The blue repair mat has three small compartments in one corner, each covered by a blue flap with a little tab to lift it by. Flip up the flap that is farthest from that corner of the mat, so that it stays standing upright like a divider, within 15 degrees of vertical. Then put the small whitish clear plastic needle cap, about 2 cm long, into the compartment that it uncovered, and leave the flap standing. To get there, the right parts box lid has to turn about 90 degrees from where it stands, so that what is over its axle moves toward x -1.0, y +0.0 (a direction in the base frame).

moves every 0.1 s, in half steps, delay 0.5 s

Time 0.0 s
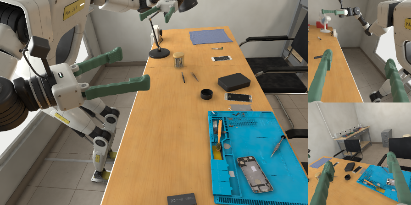C539 R485552348586507550550510414124e360588332 L493565487448512416415500553124e479571604

hold
R509510495502504502500
R527526488507510505500
R542542482514514510500
R553556478516518514500
R558564479514520516500
R558570483511520521500
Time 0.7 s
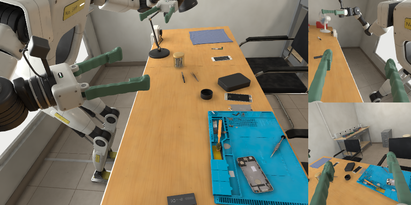C539 R485552348586507550549510414124e360588332 L493565487448512416415500553124e479571604

R559574487507518523500
R559578491505518523460
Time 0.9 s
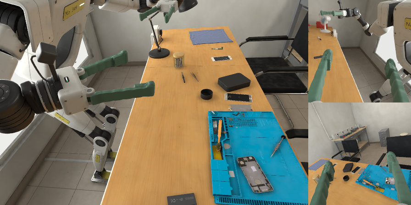C539 R489556346588508547545515412124e361589333 L493565487448512416415500553124e479571604

R558580496504516526460e536490487
R555580502502514528460
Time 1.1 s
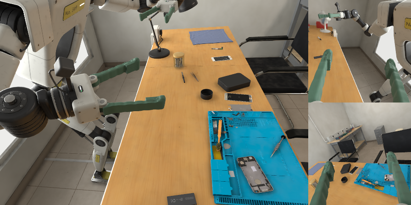C539 R495562344591510541538523410124e362590333 L493565487448512416415500553124e479571604

R553580506500514526460
R550578509498514527460
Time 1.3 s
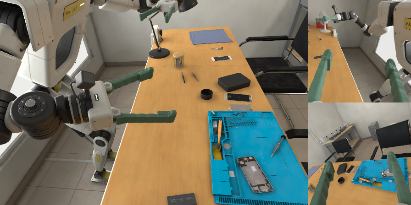C539 R501570343592516536530529409124e364590333 L493565487448512416415500553124e479571604

R548576511498512527460
R546574513496510527460e568494494
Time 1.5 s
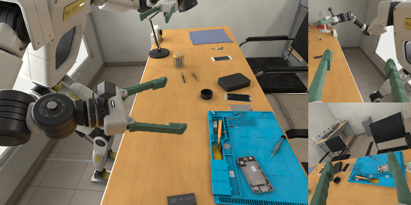C539 R508579342592524531522533408124e368589331 L493565487448512416415500553124e479571604

R543572516496510525467
R541572516494510525500
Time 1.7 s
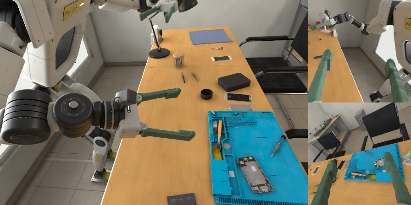C539 R514587343591533527514535407104e373587329 L493565487448512416415500553124e479571604

R539570517492508525500
R537566517492508525500
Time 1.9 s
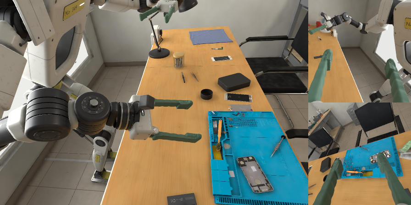C539 R519596344588542522506536407075e378585328 L493565487448512416415500553124e479571604

R535564517490510526500
R533560515488508526500
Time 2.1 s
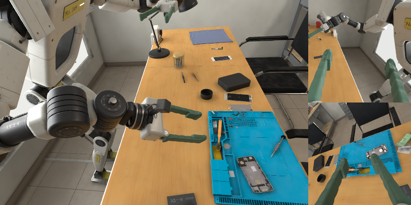C539 R524604345584550518500535406047e385584327 L493565487448512416415500553124e479571604

R530556514487508524500
R526552512485508522500
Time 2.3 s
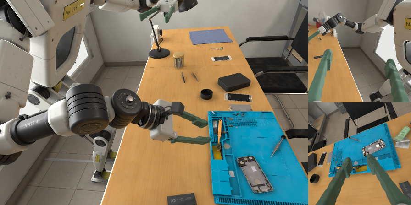C539 R529612347580558514494532405035e393585328 L493565487448512416415500553124e479571604

R524548511483508523500
R525544506483510523500
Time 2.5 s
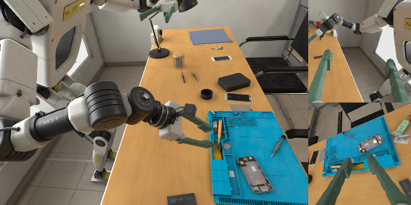C539 R533619349574566510488528405035e402586330 L493565487448512416415500553124e479571604

R525542504483510521500
R521538503483510521500
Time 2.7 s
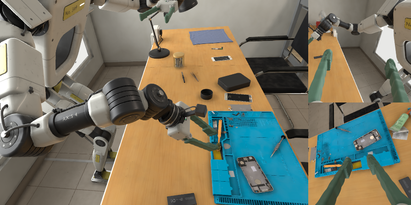C539 R537626351568573505483522404035e411587334 L493565487448512416415500553124e479571604

R518532501484512518500
R516526500486512514500
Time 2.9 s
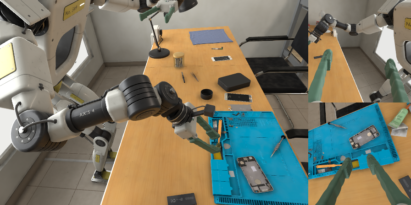C539 R539632352562578498479515403035e419588337 L493565487448512416415500553124e479571604

R514524498486512512500
R516522496484514512500
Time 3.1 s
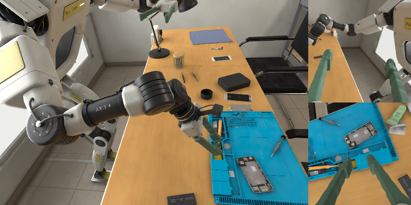C539 R542636353555583491474507404035e427587341 L493565487448512416415500553124e479571604

R516520496484516512500
R514516496485514508500
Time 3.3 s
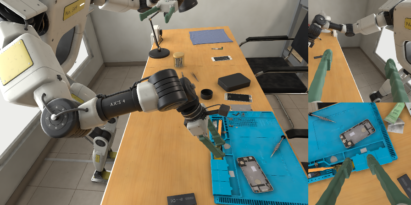C539 R544640353549586484471499404035e435586346 L493565487448512416415500553124e479571604

R512514496487514506500
R511514494487516506500
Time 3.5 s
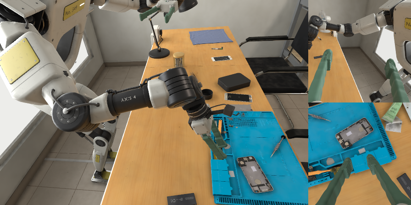C539 R546643353543587478467492406035e440585350 L493565487448512416415500553124e479571604

R513512492486520504500
R513510492484526500500
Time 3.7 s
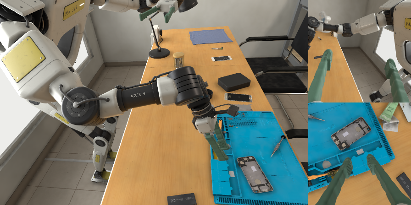C539 R548646352538588470462485409035e446584355 L493565487448512416415500553124e479571604

R513510494483528496500
R513510494485528492500
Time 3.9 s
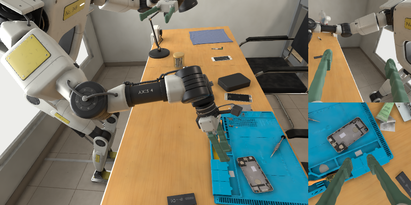C539 R549648352533587464458479412035e450583359 L493565487448512416415500553124e479571604

R509508493487524494500
R507506495489518496500
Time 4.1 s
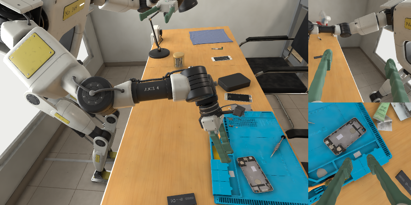C539 R550649351529586457453474416035e454582363 L493565487448512416415500553124e479571604

R506502497493510497500
hold
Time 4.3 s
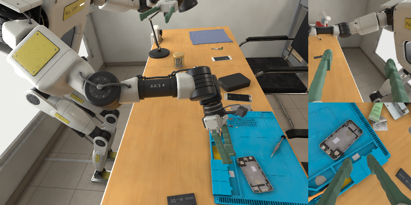C539 R552650350524583450444469423035e457581368 L493565487448512416415500553124e479571604

hold
hold
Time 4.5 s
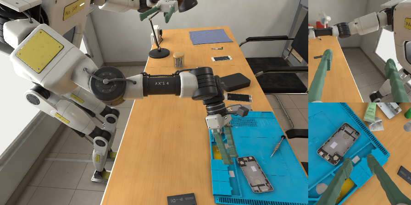C539 R553651349521580443436467431035e460580372 L493565487448512416415500553124e479571604

R500520498
R500538498
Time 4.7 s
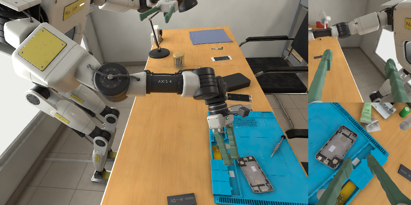C539 R554652349518578439432466436035e463579376 L493565487448512416415500553124e479571604

R498542498
R500536500
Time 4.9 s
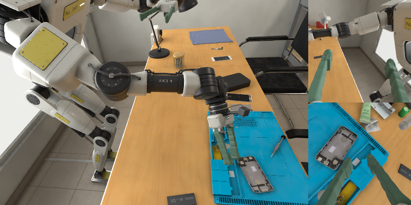C539 R554652349518577439431465436035e463579377 L493565487448512416415500553124e479571604

R500530500500500498500
R500522500
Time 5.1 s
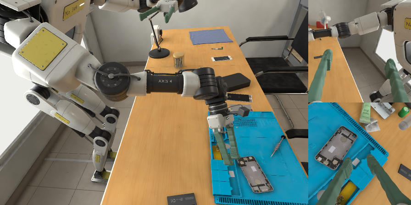C539 R554652349518577439431466436035e463579376 L493565487448512416415500553124e479571604

R496512501
R494504501
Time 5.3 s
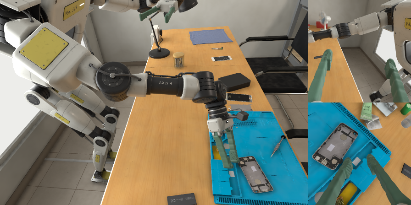C539 R554657349518577439431465436035e463580377 L493565487448512416415500553124e479571604

R492502501
R492500501
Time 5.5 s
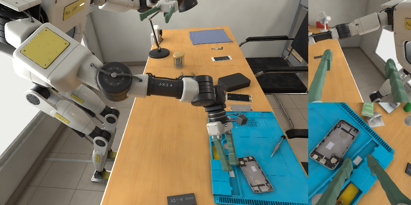C539 R554661348518577439431465436035e463581379 L493565487448512416415500553124e479571604

R494498501
R494494501
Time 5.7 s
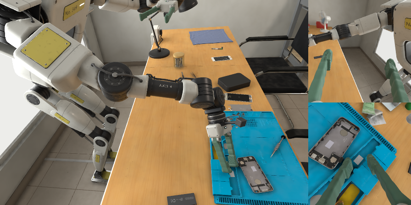C539 R554663349518577439431466437035e463582380 L493565487448512416415500553124e479571604

R494488501
R494484499
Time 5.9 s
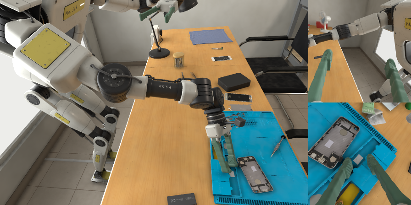C539 R553662349519577439431466437035e463582379 L493565487448512416415500553124e479571604

R492482499
R490480499
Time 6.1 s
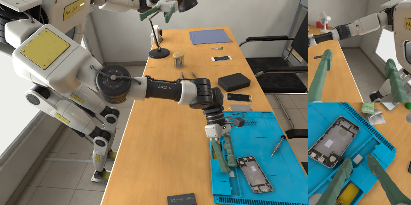C539 R553662349519577439431466436036e462583378 L493565487448512416415500553124e479571604

R488478500
R486474502
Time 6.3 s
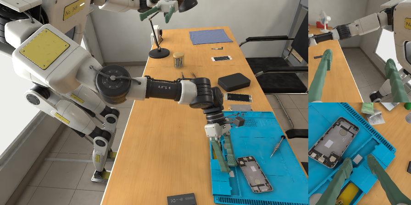C539 R553662349519577439431466436036e462583378 L493565487448512416415500553124e479571604

R482472503
R478474501
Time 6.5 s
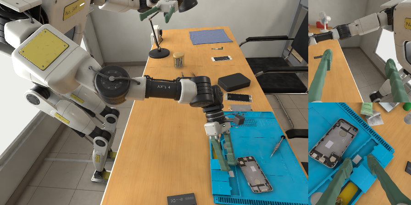C539 R552660349519577439431466436036e461582377 L493565487448512416415500553124e479571604

R474478502
R472482504e479526495
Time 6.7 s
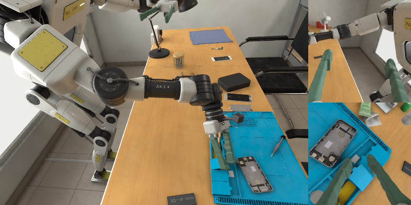C539 R551657349519577439431466436035e461583375 L493565487448512416415500553124e479571604

R472486504e480530499
R472490504
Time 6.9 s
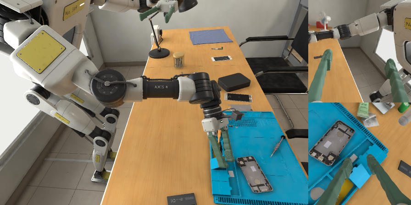C539 R549654349519577439431466436035e459583374 L493565487448512416415500553124e479571604

R474494504
R478498503
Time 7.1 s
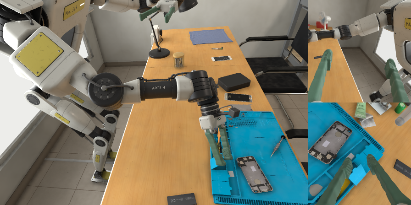C539 R547652349519577439431466436035e457585372 L493565487448512416415500553124e479571604

R484500502e483524507
R490500501e484520504
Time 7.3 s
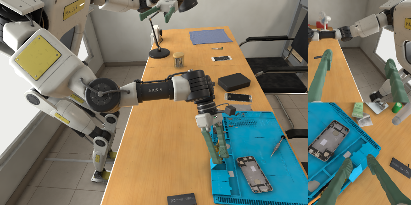C539 R544650350519577439431466436035e455588371 L493565487448512416415500553124e479571604

R492502501
hold
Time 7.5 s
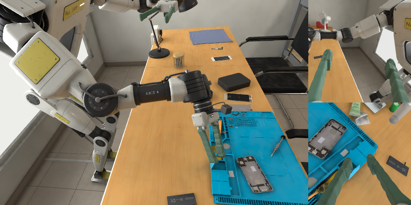C539 R541649350519577439431466436035e453591371 L493565487448512416415500553124e479571604

hold
hold
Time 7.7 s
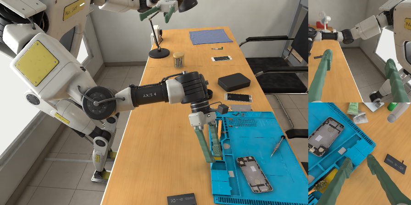C539 R539649350519577439431466436035e451594371 L493565487448512416415500553124e479571604

R513482504502502500500
R524468511504504499500
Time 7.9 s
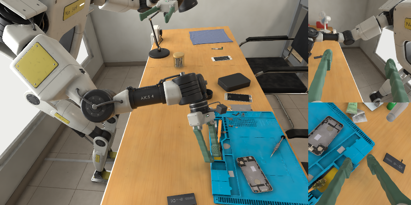C539 R538648351519577439431466436035e449596372 L493565487448512416415500553124e479571604

R525470533508506497500
R521482558511510494500
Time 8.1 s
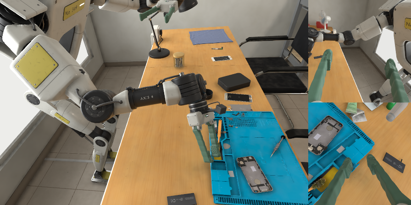C539 R537649351518577439431466436035e449597372 L493565487448512416415500553124e479571604

R520492580513514494500
R520498594515518492500
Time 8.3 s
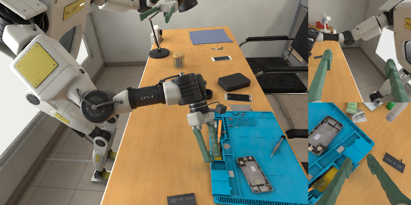C539 R538648351518577439431466436035e449597372 L493565487448512416415500553124e479571604

R521504602517518491500
R521508600517516491500
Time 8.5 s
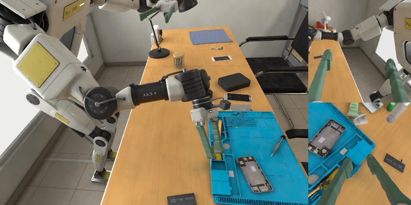C539 R541644352518578440429468437035e451595374 L493565487448512416415500553124e479571604

R522514598517514491500
R524520598517514491500
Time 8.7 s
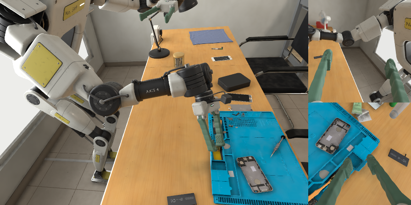C539 R543643360517581444426473439035e454595379 L493565487448512416415500553124e479571604

R526526597517514491500
R528530597515514494500
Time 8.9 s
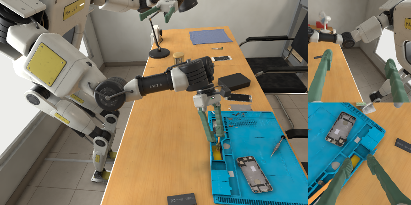C539 R545643371515584448421478442035e456595386 L493565487448512416415500553124e479571604

R528532595515514494500
R528532593515514492500
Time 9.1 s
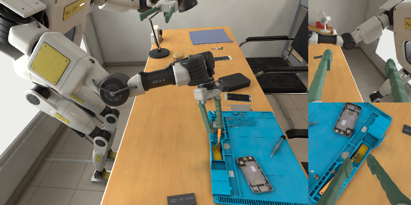C539 R547644382515587452417484446035e458595392 L493565487448512416415500553124e479571604

R527534589515512492500
R526532581515510492500
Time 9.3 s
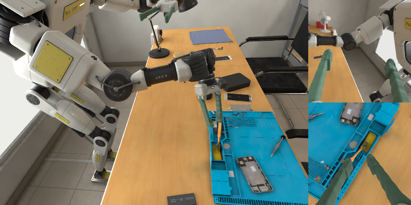C539 R549646393515589457414490450035e460594397 L493565487448512416415500553124e479571604

R519524564511508494500
R512516543507506495500
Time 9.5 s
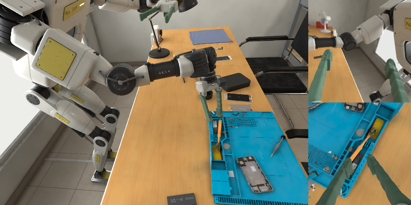C539 R552650403514591461411494455035e463592402 L493565487448512416415500553124e479571604

R507508521
hold
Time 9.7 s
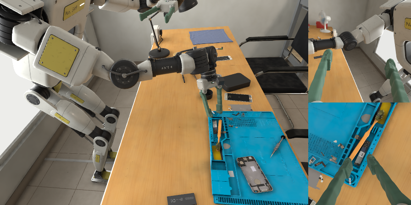C539 R555654413514593465409499459035e465589407 L493565487448512416415500553124e479571604

hold
hold
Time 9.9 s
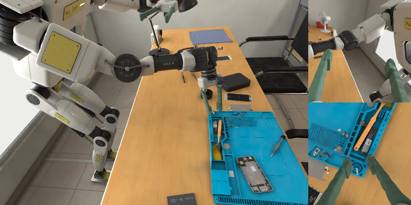C539 R557657421515594469407503463035e467586412 L493565487448512416415500553124e479571604

R514510498502500500481
R524520497
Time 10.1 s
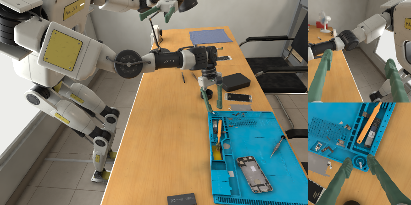C539 R558658425516594470406505465035e468584415 L493565487448512416415500553124e479571604

R522520497500498500500
R514518498
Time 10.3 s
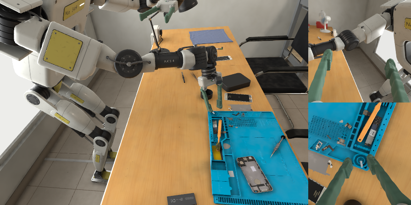C539 R559658426516594471406505465035e468584415 L493565487448512416415500553124e479571604

R508514497
R504510497
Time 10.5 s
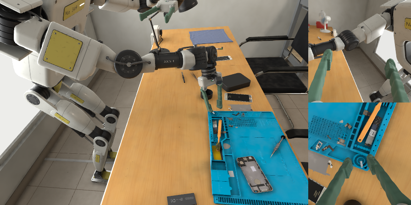C539 R559659426516594471407505465035e468584415 L493565487448512416415500553124e479571604

R502506498
R502506498e498504502
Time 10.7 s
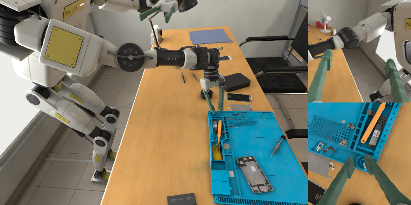C539 R562661425516595471406505465018e470579418 L493565487448512416415500553124e479571604

R501506496e498508500
R501504496e496510499
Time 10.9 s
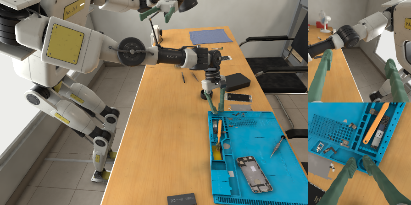C539 R563663425516595471407505464016e472576421 L493565487448512416415500553124e479571604

R501504496e498508498
R501502496e500502500
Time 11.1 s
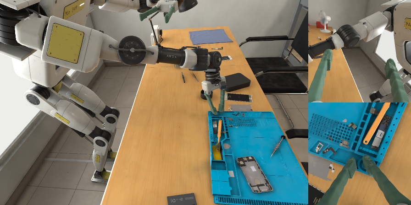C539 R563664424516594471407505464016e472575422 L493565487448512416415500553124e479571604

R500498498e502502498
R500494498e499504494
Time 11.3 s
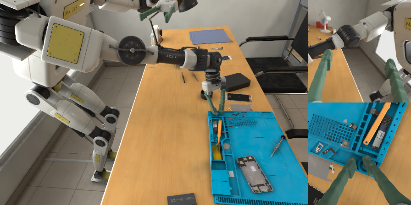C539 R563664424516594471407505464016e472575422 L493565487448512416415500553124e479571604

R498488500502500502500e498506488
R493484505507500505500
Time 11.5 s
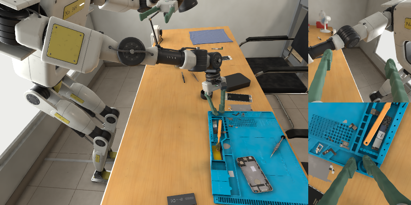C539 R563664424516594472407505464016e472576422 L493565487448512416415500553124e479571604

R487492510516500510500
R484500514524500513500
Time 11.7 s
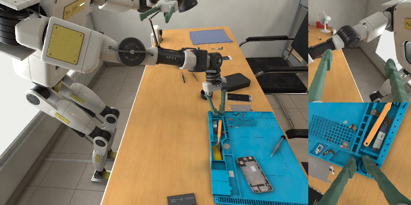C539 R564664423516594472407505464016e471576422 L493565487448512416415500553124e479571604

R482504517528500514500e509480491
R480504517526500514500e507482493
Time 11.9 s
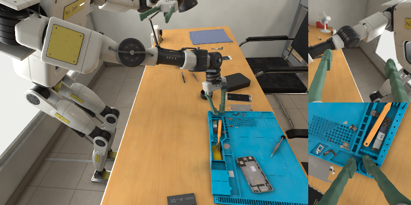C539 R563663423516594472407505464016e471576421 L493565487448512416415500553124e479571604

R484502512520498513500e506482497
R489502510513498508500
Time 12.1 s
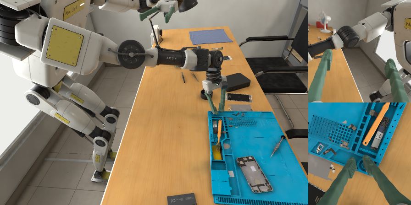C539 R562662424514596475407504464016e471577419 L493565487448512416415500553124e479571604

R495502507507500505500
hold
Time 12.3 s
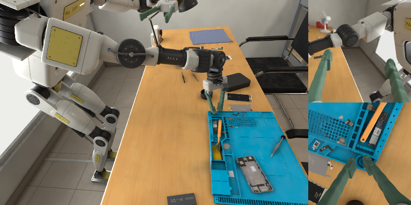C539 R561662426509598484406503465016e472575418 L493565487448512416415500553124e479571604

R500498500500500500500
hold
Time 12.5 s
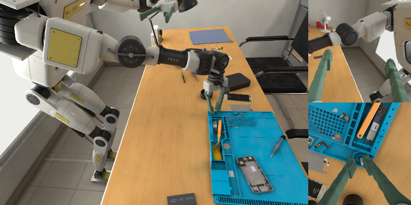C539 R559663427504600494406501465016e473573418 L493565487448512416415500553124e479571604

hold
R500508500
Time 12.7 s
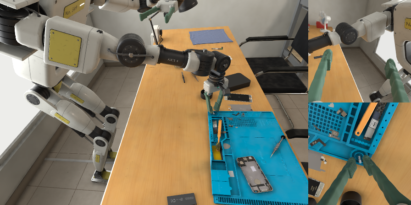C539 R558663428501600498407500464016e474572417 L493565487448512416415500553124e479571604

R500514500
R500516498
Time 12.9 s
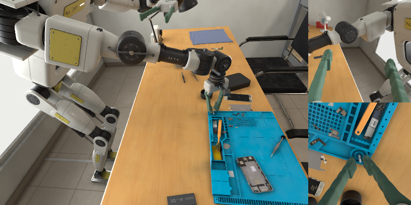C539 R558663428500600498407500464016e474570418 L493565487448512416415500553124e479571604

R500514498
R500510498
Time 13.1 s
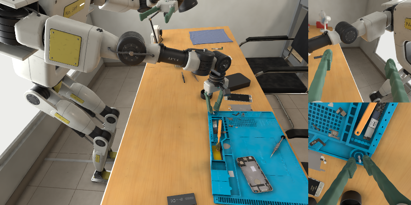C539 R558663428500600498407500464016e474570418 L493565487448512416415500553124e479571604

hold
hold
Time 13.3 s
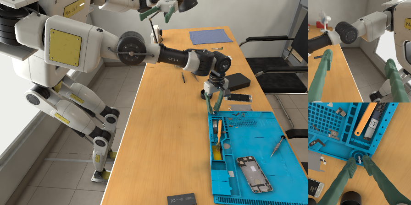C539 R557664428500600498407500464016e474570418 L493565487448512416415500553124e479571604

hold
R500508500500500500492
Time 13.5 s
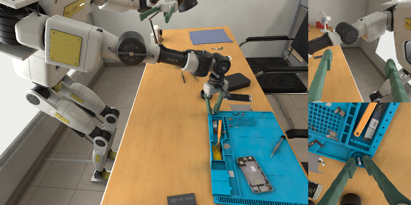C539 R557665428500600498407500464016e474570419 L493565487448512416415500553124e479571604

hold
hold
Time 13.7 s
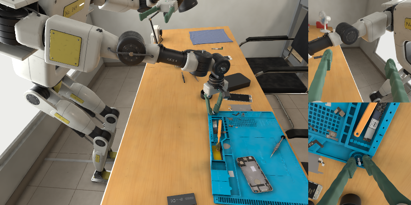C539 R557665428501600498407500464016e474571419 L493565487448512416415500553124e479571604

hold
R500506500500500500497
hold
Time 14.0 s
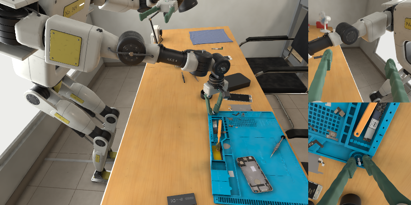C539 R557665428501600498407500464016e474571420 L493565487448512416415500553124e479571604

hold
hold
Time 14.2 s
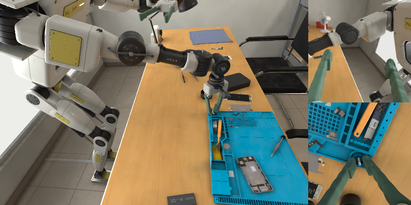C539 R557665428501600499407500464016e474571420 L493565487448512416415500553124e479571604

hold
hold
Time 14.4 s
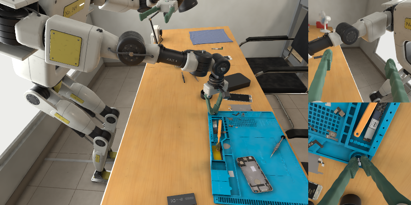C539 R557666428501600498407500464006e474571420 L493565487448512416415500553124e479571604

R500486502e488532490
R500468500e482550484
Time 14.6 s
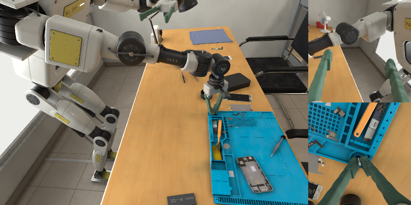C539 R557666428501600499407500464005e474571420 L493565487448512416415500553124e479571604

R499458490e481546483
R495456477500496500500
R493464465500488500500
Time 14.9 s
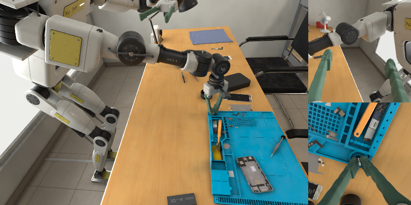C539 R557666428501600499407500464005e474571420 L493565487448512416415500553124e479571604

R492480457500476500500
R491494449500466500500
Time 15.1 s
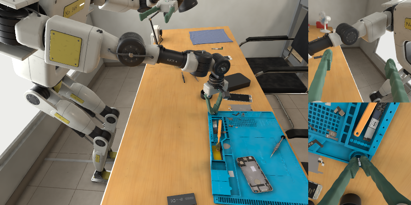C539 R557665428501600499407500464005e473573419 L493565487448512416415500553124e479571604

R489500437500464500500
R488500429500464500500
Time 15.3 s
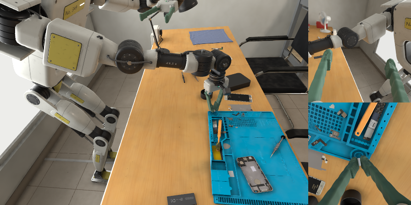C539 R558660427501600498407500464005e471579417 L493565487448512416415500553124e479571604

R487500427498462500500
R488500429498462500500
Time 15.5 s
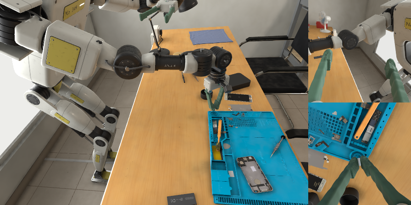C539 R557656424502600498408501460005e469583414 L493565487448512416415500553124e479571604

R488500429500462500500
R486500429500464500500
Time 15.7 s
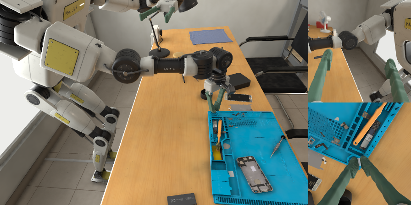C539 R556655418502600498414501449005e468585411 L493565487448512416415500553124e479571604

R486500429500464500500
R488500429500462500500
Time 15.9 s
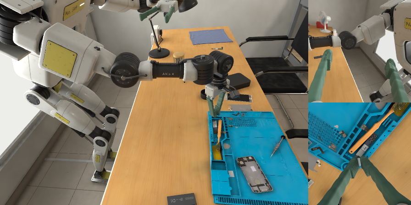C539 R555655411503600498422501438005e467586406 L493565487448512416415500553124e479571604

R488500429500462500500e494490456
R488500429500464500500
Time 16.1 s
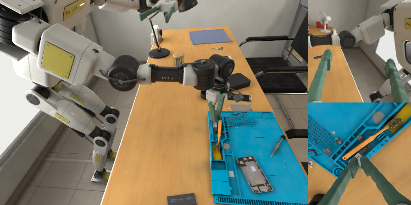C539 R554655403503600498432500427005e466586402 L493565487448512416415500553124e479571604

R486500429500464500500
R487498425500468498500
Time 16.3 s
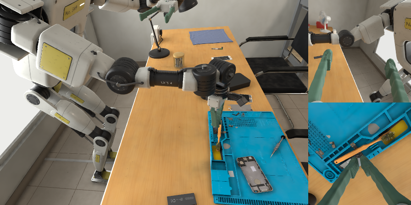C539 R552655395504600498443501418005e465586397 L493565487448512416415500553124e479571604

R486502419498476498500
R486504417500486500500
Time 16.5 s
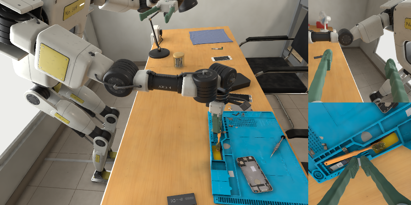C539 R551655387504600499455500411005e465585392 L493565487448512416415500553124e479571604

R487512421
R489526439
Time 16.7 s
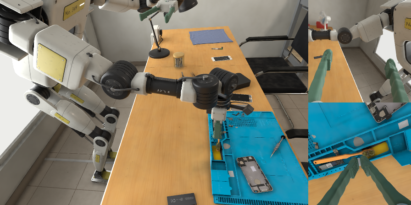C539 R549655379504600499468500405005e465584387 L493565487448512416415500553124e479571604

R494540471
R499540492498500498500
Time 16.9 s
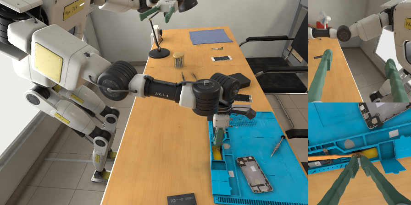C539 R548655371505600500481501402005e464582382 L493565487448512416415500553124e479571604

R502532500
R502518500
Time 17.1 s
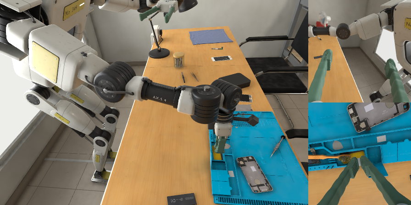C539 R547656362505600500487500401005e463578377 L493565487448512416415500553124e479571604

R500508500
hold
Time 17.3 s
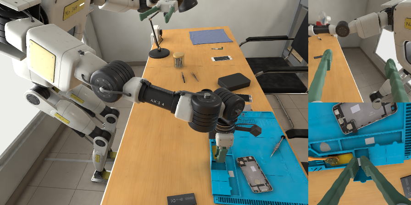C539 R546658355505600500487501401005e463576373 L493565487448512416415500553124e479571604

R500500500
hold
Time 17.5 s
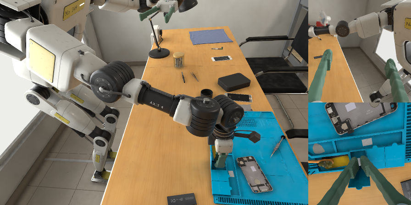C539 R545663354505600500487501401005e463576373 L493565487448512416415500553124e479571604

hold
R500500500500500500507
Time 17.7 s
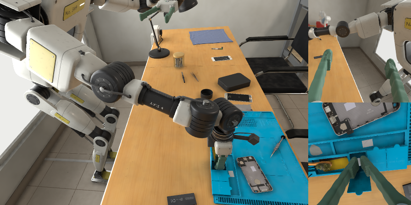C539 R545665354505600500487500401005e463577374 L493565487448512416415500553124e479571604

hold
hold
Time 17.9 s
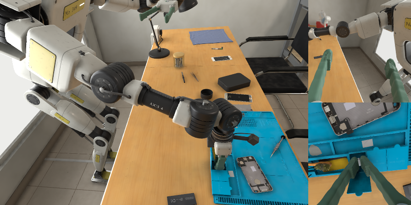C539 R545665354505600499487500401005e463577374 L493565487448512416415500553124e479571604

hold
R499498496500500500540
R500480498500500500540
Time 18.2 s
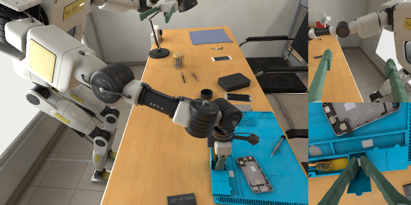C539 R545665354505600499487500401005e463577374 L493565487448512416415500553124e479571604

R500456498498500500540
R500434498500500500539e499496494
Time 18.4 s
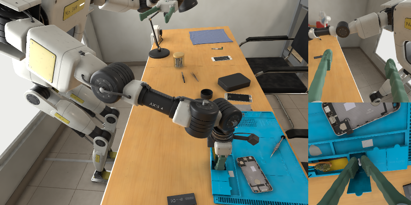C539 R545665354505600500487500401011e463577374 L493565487448512416415500553124e479571604

R500416500
R498418502499502492500
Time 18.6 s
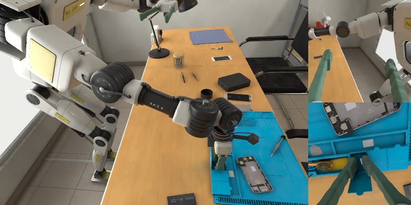C539 R545665354505600500487500401012e463577374 L493565487448512416415500553124e479571604

R497430505496504484500
R494450503497506476500
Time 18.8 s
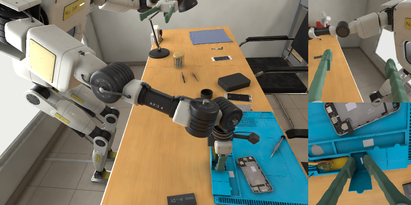C539 R546663354505600500487500401031e463577373 L493565487448512416415500553124e479571604

R498462500496508472500e477568536
R496472501496510472500e476578554
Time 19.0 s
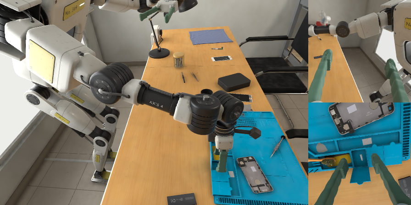C539 R546656354506600499487500401064e462577373 L493565487448512416415500553124e479571604

R494474501494510473500e474572556
R494478499495508477500e474556540
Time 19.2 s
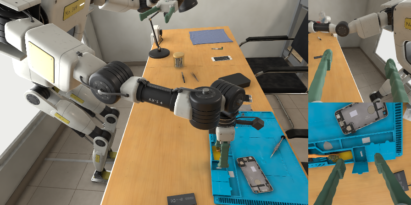C539 R546647354509600499486500401070e462577372 L493565487448512416415500553124e479571604

R496484501498504484500e479538525
R500492500499502492500
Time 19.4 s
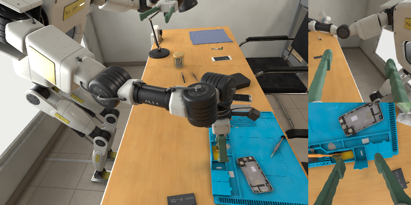C539 R545641354518598496484499401070e460583374 L493565487448512416415500553124e479571604

hold
R500500500
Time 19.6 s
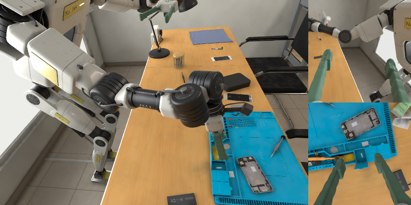C539 R545637354529596494481500402070e457592380 L493565487448512416415500553124e479571604

hold
hold
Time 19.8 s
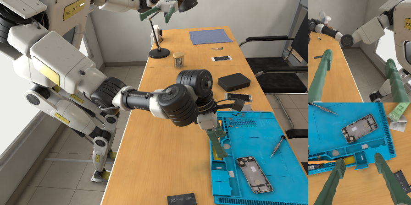C539 R544635354538592491477500403070e454598384 L493565487447512416415500553124e479571604

hold
hold
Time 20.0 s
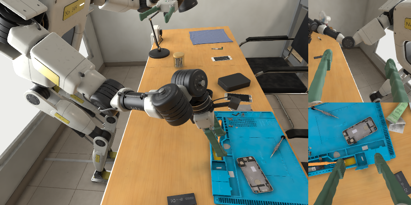C539 R544634354541591490477500403070e452600386 L493565487448512416415500553124e479571604

hold
hold
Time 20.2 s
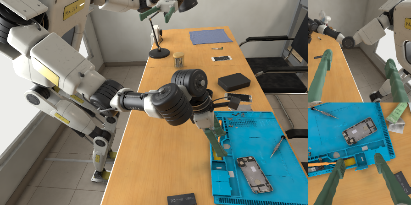C539 R544634354541591490477500403070e452601386 L493565487448512416415500553124e479571604

hold
hold
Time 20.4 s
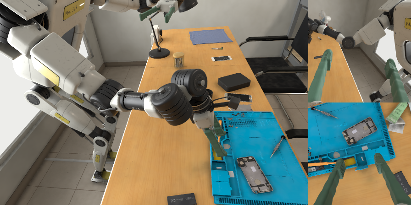C539 R544634354541591490477500403070e452601386 L493565487448512416415500553124e479571604

hold
hold
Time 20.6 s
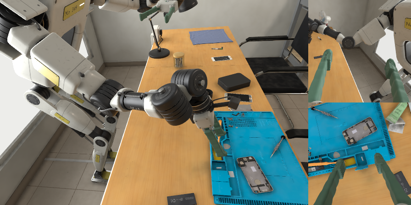C539 R544634354541591490477500403070e452600386 L493565487448512416415500553124e479571604

hold
hold
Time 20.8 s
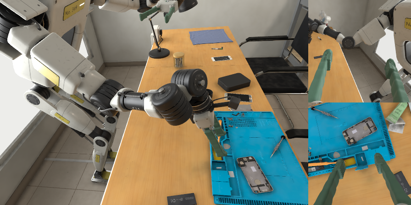C539 R544634354541591490477500403070e452600386 L493565487448512416415500553124e479571604

hold
hold
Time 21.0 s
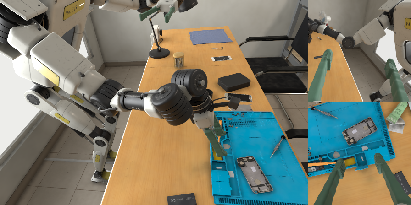C539 R544634354541591490477500403070e452600386 L493565487448512416415500553124e479571604

done
